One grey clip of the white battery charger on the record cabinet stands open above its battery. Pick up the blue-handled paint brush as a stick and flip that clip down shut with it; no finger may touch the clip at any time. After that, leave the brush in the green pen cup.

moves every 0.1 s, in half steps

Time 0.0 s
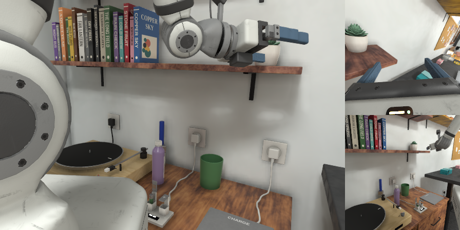C513 R563492377596507527528471409110e478413312

R500500500500500500460
R489502501500500500460
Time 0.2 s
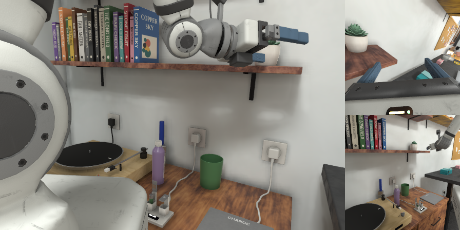C513 R562492377596507527528471409108e478413312

R473506501499500502460
R445514506499498504460
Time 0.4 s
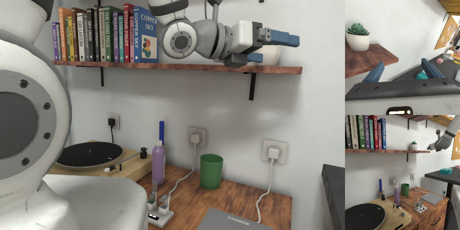C513 R559493378596508528529471409090e477413312

R418524512498496506460
R403532522498496506460
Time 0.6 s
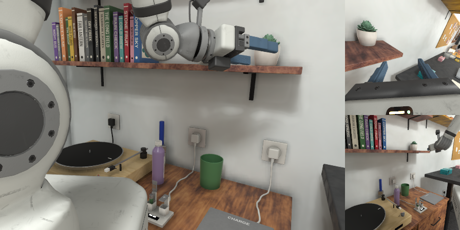C513 R549496379595510529531471409072e474413312

R399538530498496508466
R401546538497494510500
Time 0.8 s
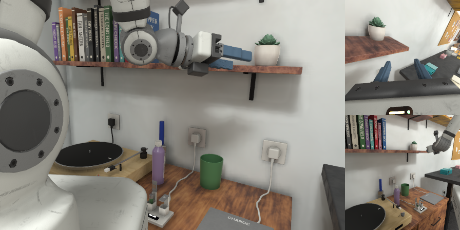C513 R539500382594513530533472410054e472413314

R406550544497492512500
R409554549497492512500
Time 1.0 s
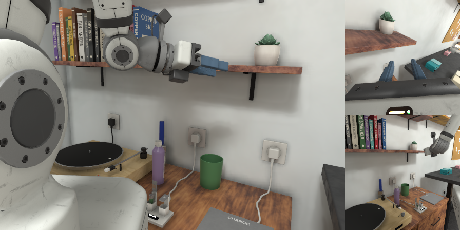C513 R529505387593517533537472411042e469415319

R412556553498494514500
R415558558498492514500
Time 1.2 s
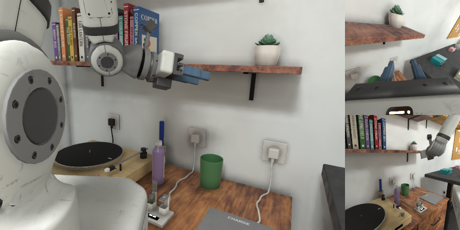C513 R520511393591522535540474412042e466416325

R420560562496492514500
R421562564496490515500
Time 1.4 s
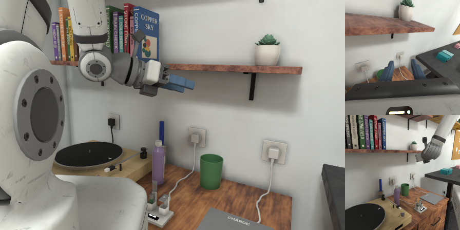C513 R513516397590525536543474413042e463419331

R423562567495490517500
R427564566495490517500
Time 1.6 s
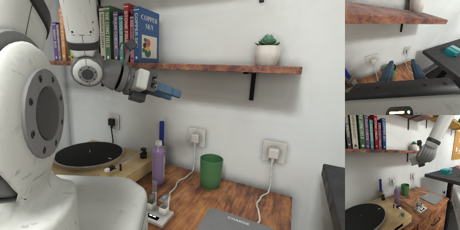C513 R503524406586532540548476416042e459422337

R430566569497490518500
R432568571497488518500
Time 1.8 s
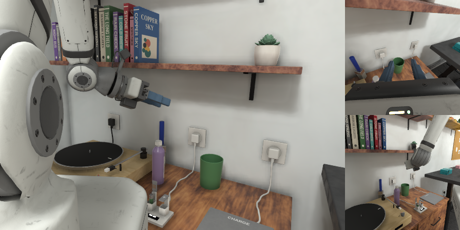C513 R496531413582538542552478418042e456426343

R434568570495488519500
R436570570494486521500
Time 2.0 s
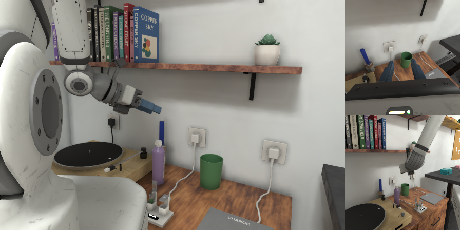C513 R489538421578544545557480420042e453430348

R440572571496486522500
R444574572496486522500
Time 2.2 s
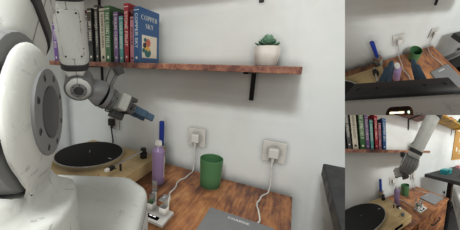C513 R484544426573549547561483423042e451434353

R447572575494486523500
R455568579494486523500
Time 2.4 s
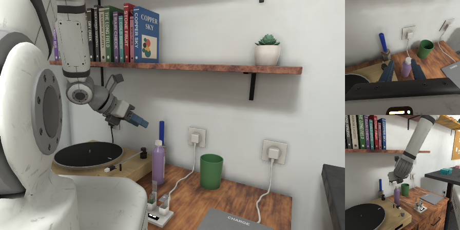C513 R477554436565558549567487427042e449439358

R464564584495486526500
R480556584496484524500
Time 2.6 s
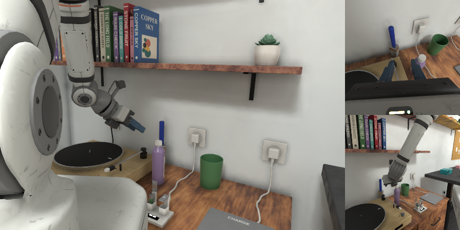C513 R474561445557564551571492430042e450444363

R499542582496484524500
R515526568497488520500
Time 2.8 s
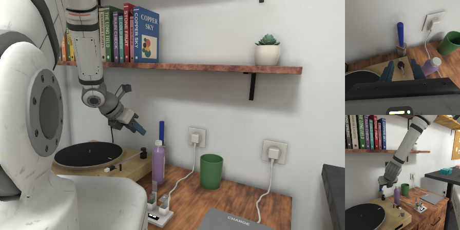C513 R474565453549569553575497434042e452448367

R525512548498492514500
R521502524498494508500
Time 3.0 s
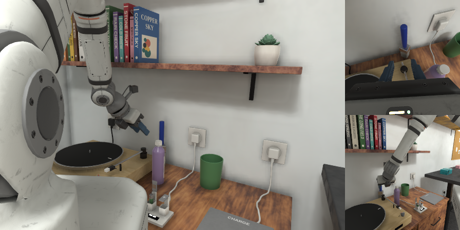C513 R477566457545571554577499436042e455450369

R510500509
hold
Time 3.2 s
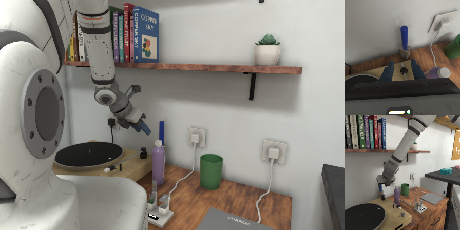C513 R477566458544572554577500437042e457450369

hold
R502500501
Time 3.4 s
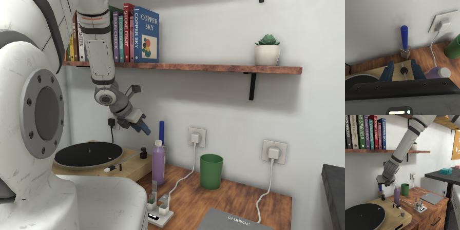C513 R477566458544572554577500437042e457450369

R511502507500498500500
R522504518500496500500
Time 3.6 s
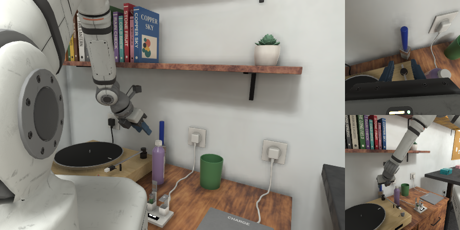C513 R478566459544572554578500437042e457450369

R540508535500494500500
R551512549500492500500
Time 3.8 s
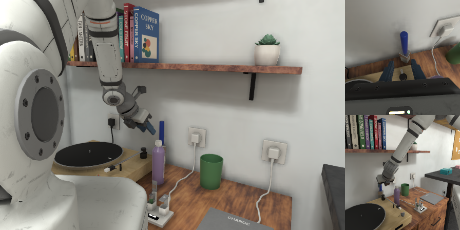C513 R483567463542572555579500439042e460452371

R558520554500492500500
R555526551502492501500
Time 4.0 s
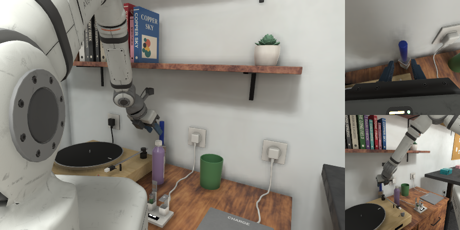C513 R488569468541572556581500441042e464456374

R540530544
R526530534
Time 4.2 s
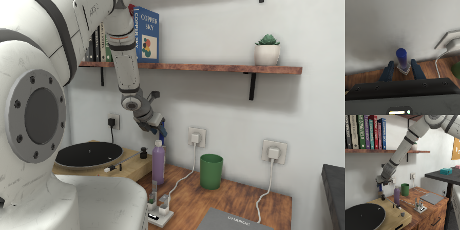C513 R493573473540572557582500443042e467461376

R518528525500498500500
R512522518
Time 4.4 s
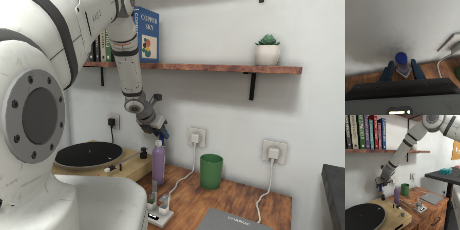C513 R495576476539572557582500443042e468464378

R506512508
R501504502
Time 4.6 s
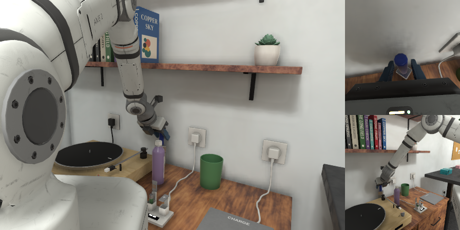C513 R495577476539572557582500443042e469466379

hold
hold
R500498500500500500460
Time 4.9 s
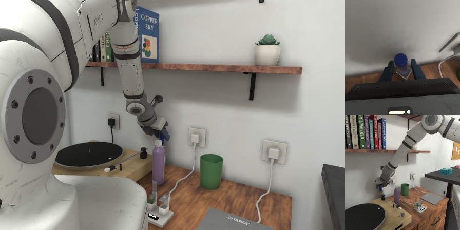C513 R495577476539572557582500443042e469466379

R500498500500500500460
R500500500500500500460
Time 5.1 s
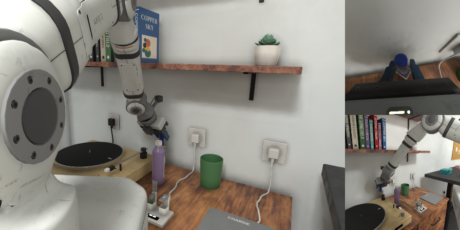C513 R495577476539572557582500443033e469466379

R500500500500500500467
hold
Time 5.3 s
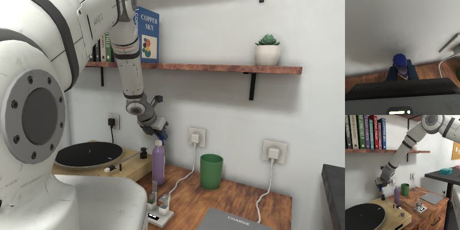C513 R495577476539572557582500443020e469466379

hold
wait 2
R505486495500502500500
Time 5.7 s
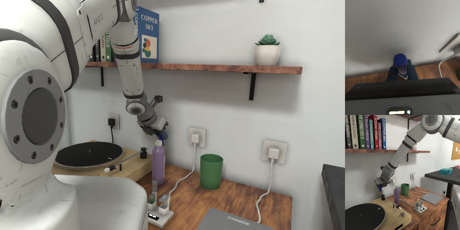C513 R495577476539572557582500443020e469466379

R514472487500504500500
R534462463500506500500
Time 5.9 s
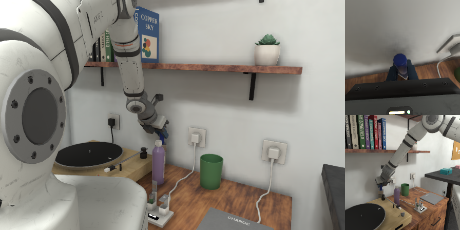C513 R496574475540572557582500442020e469464378

R554462442500508500500
R561466423500510500500
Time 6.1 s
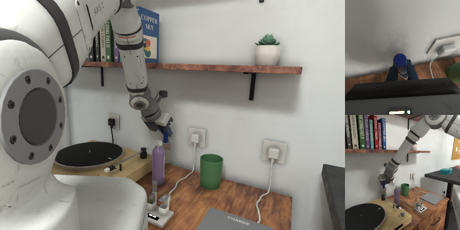C513 R500571471541572556581500441020e472459375

R558470414500510500500
R547476407500510500500
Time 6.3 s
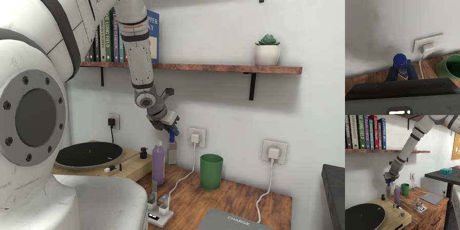C513 R508567461543572554578500437020e475452371

R540480403500510500500
R528482400498510499500
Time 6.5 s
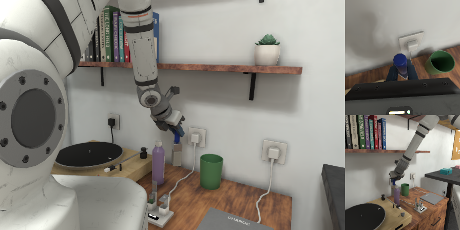C513 R512565451545572553576501435020e477447366

R518478397498510499500
R506478396500510500500
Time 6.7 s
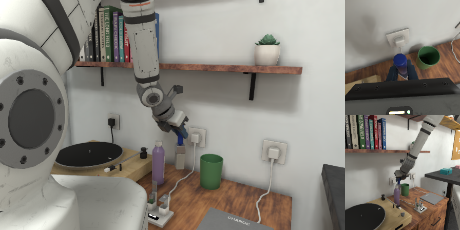C513 R514563440547572551574500432020e478442361

R494478395500510500500
R479480397498510499500
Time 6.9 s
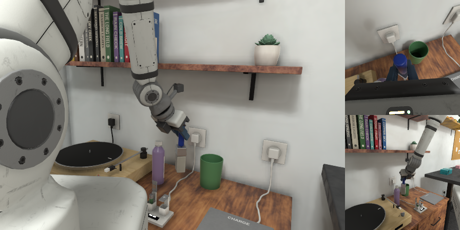C513 R514561429548572550571501430020e477436356

R465480404498510499500
R451482417500510500500
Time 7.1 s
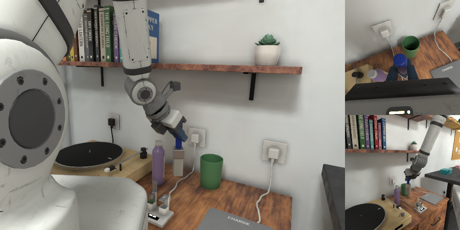C513 R511558419550572548569500427020e475432351

R443484433500510500500
R448488455
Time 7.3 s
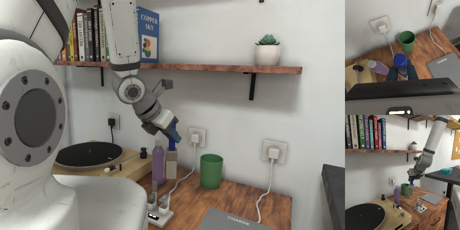C513 R505557411552572546566501425020e471429348

R460492477500504500500
R477498492
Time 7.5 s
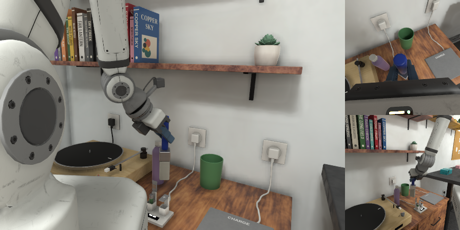C513 R501556409553572545565500424020e468428346

hold
hold
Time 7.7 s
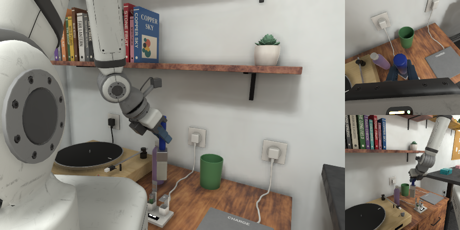C513 R499556408553572545565500424020e467427346

hold
R492500492
R484500481
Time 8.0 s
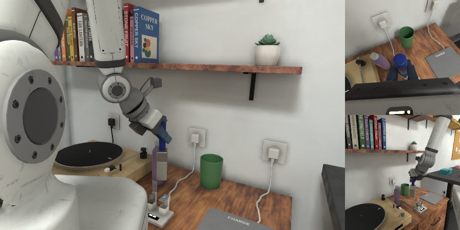C513 R499556408553572545565500424020e467427346

R478500472
R479502468
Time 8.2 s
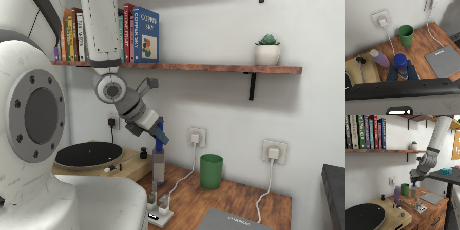C513 R497556405553572545565501424020e465427345

R482506466
R482508466498500499500
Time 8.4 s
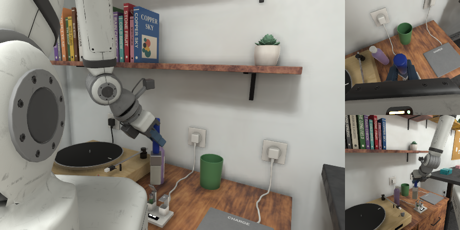C513 R495556403553572546565501424020e464426344

R484512467
R485514471
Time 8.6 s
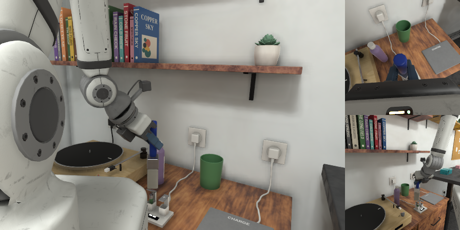C513 R493558398553572545565500424020e463426344

R489520479
R493522488
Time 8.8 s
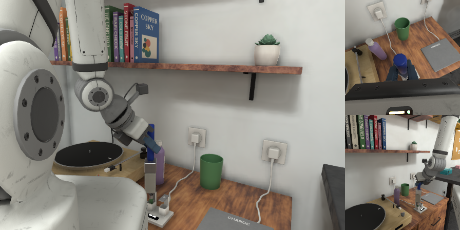C513 R492559396553572545565500424020e462427345

R496520493
R499518496
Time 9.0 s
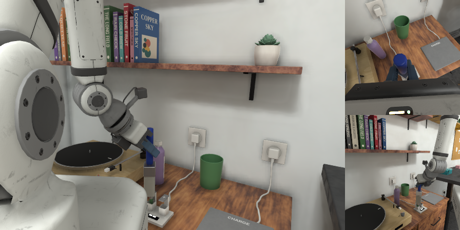C513 R491561395553572545565500424020e461428347

hold
R501514498
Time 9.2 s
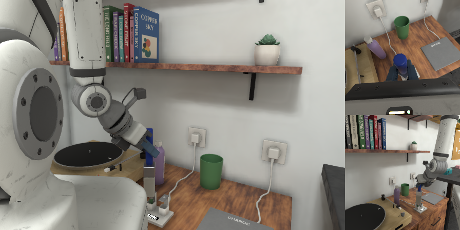C513 R491561395553571546565500424020e461429348

hold
hold
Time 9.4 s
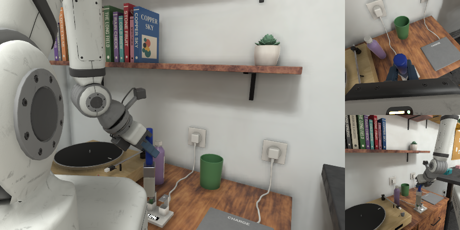C513 R491561395554571546565500424020e461429348

R502502501
R505490505500500500500
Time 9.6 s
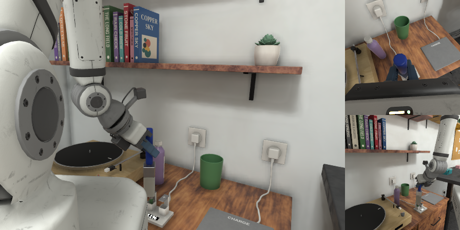C513 R491561395553571545565500424020e461429347

R515478522505498497500
R528470542509496490500
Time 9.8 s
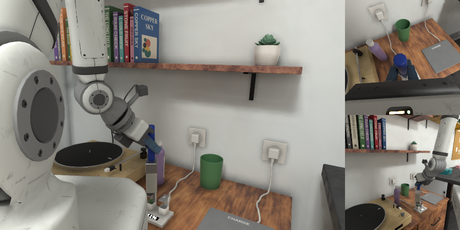C513 R493559398554569548566501425020e462428346

R548472560514496485500
R564474572517494484500
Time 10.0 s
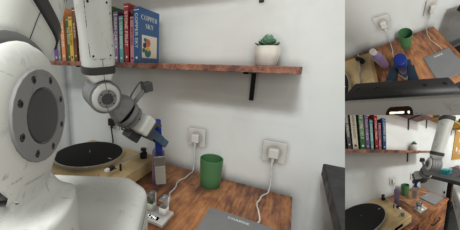C513 R499556405557564552567501426020e464429347

R574474573517494482500
R580472566518494480500
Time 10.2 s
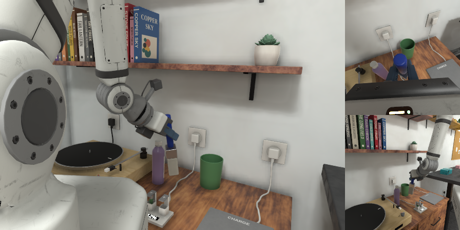C513 R507553412560557557569500427020e468431350

R584470559518494480500
R585470553519494482500
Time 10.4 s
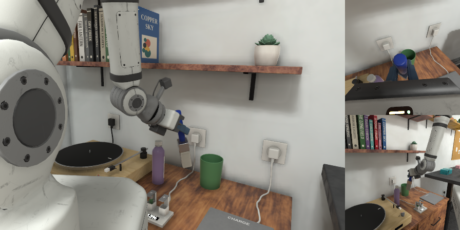C513 R515550419562549561570500429020e473433353

R585470545517494482500
R579474537515494483500
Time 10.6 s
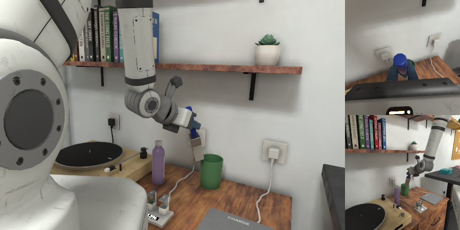C513 R524548423563541566572500430020e478435354

R561480528512496487500
R539488516508498492500
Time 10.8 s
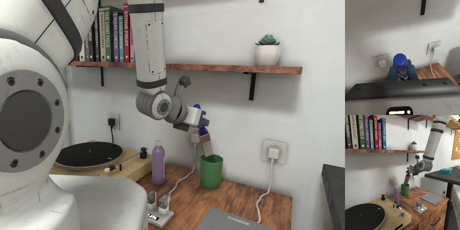C513 R529546425564537567573500431020e483437355

R518494509
R506496502502500499500
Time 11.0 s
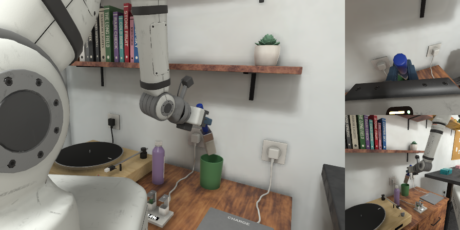C513 R532546426564535568573500432020e484438356

R500498500
hold
R500502500
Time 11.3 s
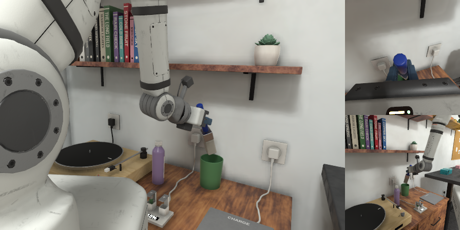C513 R532546426564534568573500432020e484438356

R503512503499500502500
R508526508495500505500
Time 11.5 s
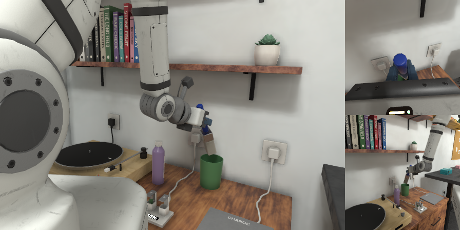C513 R532546426564534568573500432020e485438356

R518542519487498511500
R526552527480498520500
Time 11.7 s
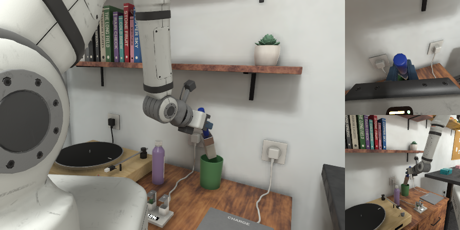C513 R533549428563538568573500432020e486440358

R531558531475500525500
R529564530473500526500
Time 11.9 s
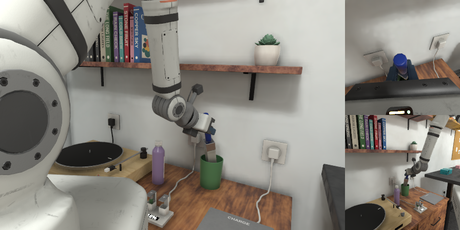C513 R537557432559551563573500432020e489442359

R525566529473500524500
R523566524476500523500
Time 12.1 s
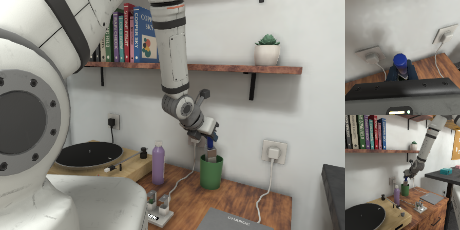C513 R539562434555560559573500432020e492445361

R514554516481500518500
R508542508489500512500
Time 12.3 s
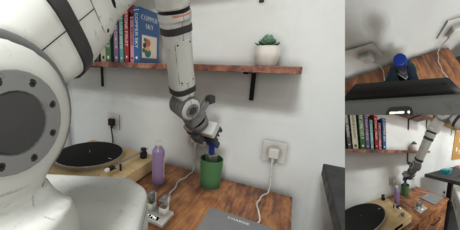C513 R541571437549570552573500432020e495449363

R501530502
R500524500
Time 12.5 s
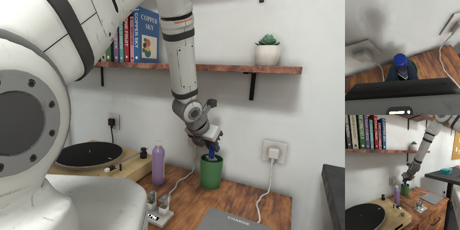C513 R542573437547572551573500432020e496451364

hold
hold
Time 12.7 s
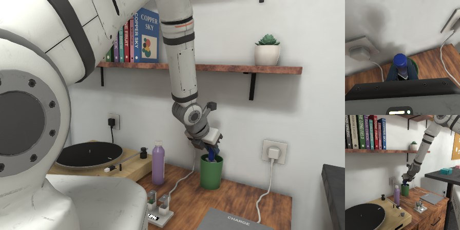C513 R542576437547572551573500432020e496452365

R501498498
hold
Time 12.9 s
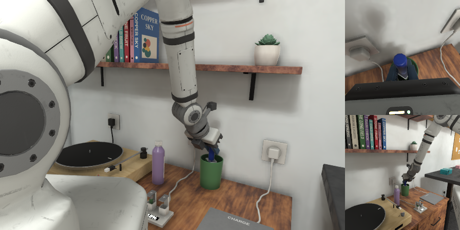C513 R542576437547572551573500432020e496452365

R500500500500500500520
hold
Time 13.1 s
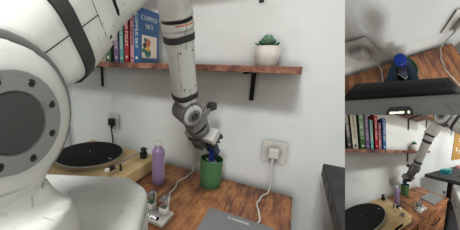C513 R542576437547572551573500432025e496452365

hold
hold
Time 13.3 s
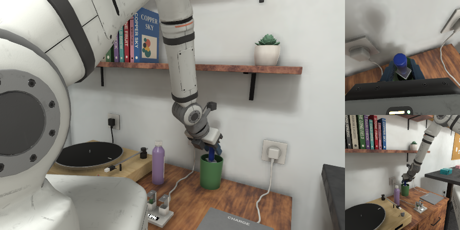C513 R542576437547572551573500432040e496452365

hold
hold
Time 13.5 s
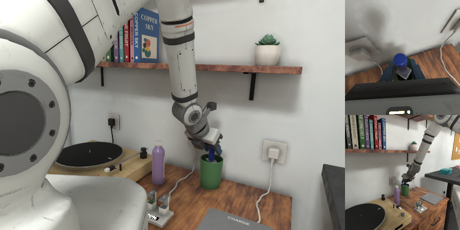C513 R542576437547572551573500432040e496452365

R499498498500500500540
R492494490500500500540
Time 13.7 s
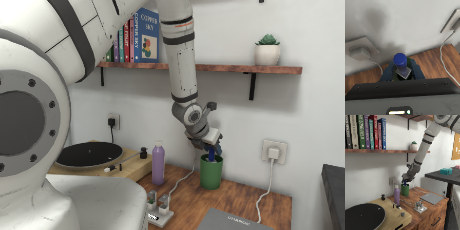C513 R541576437547572551573500432040e496452365

R482486481500500500540
R466474464500500500540
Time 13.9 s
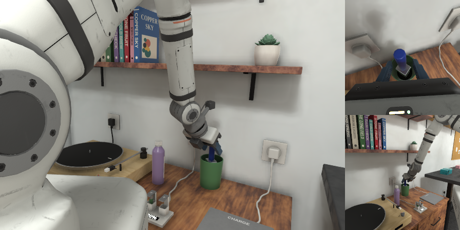C513 R539574434547572551573500432056e495450364

R453466451500500500540
R448462445500500500540
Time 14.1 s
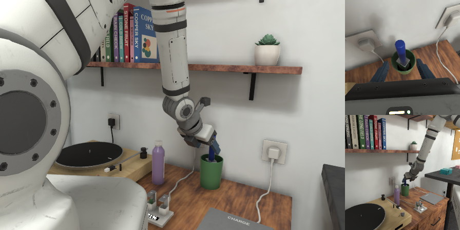C513 R535571430547572551573500432069e492446361

R450464448500500500540
R461472459500500500532
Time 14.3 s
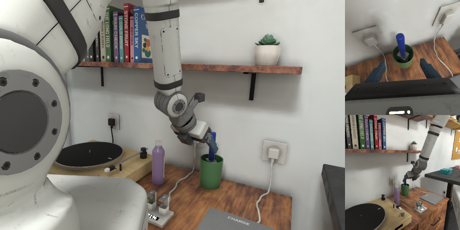C513 R529566424548571551573500432092e489440357

R475482471
R489492487
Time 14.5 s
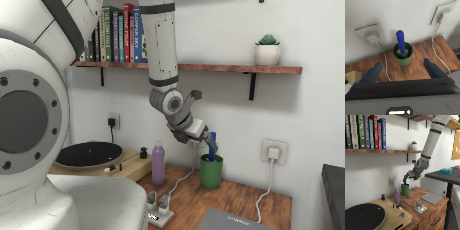C513 R527565421548571551573500432105e487438355

R495498495
hold
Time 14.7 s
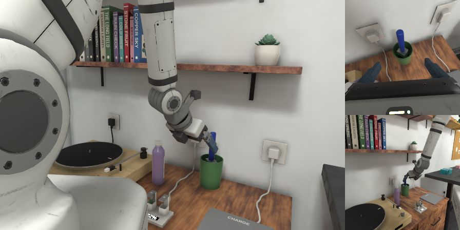C513 R526565421547572551573500432110e486437355

hold
hold
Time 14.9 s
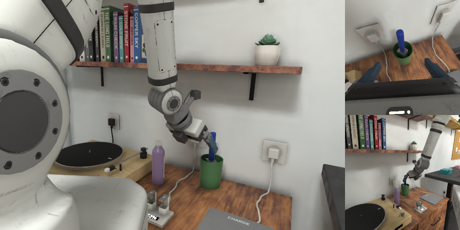C513 R526565421547572551573500432110e486437355

hold
hold
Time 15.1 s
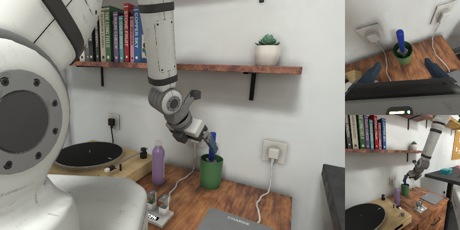C513 R526565421547572551573500432110e486437355

hold
hold
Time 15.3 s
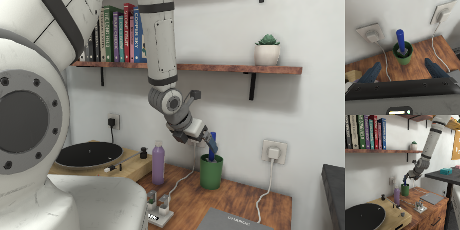C513 R526565421547572551573500432110e486437355

done
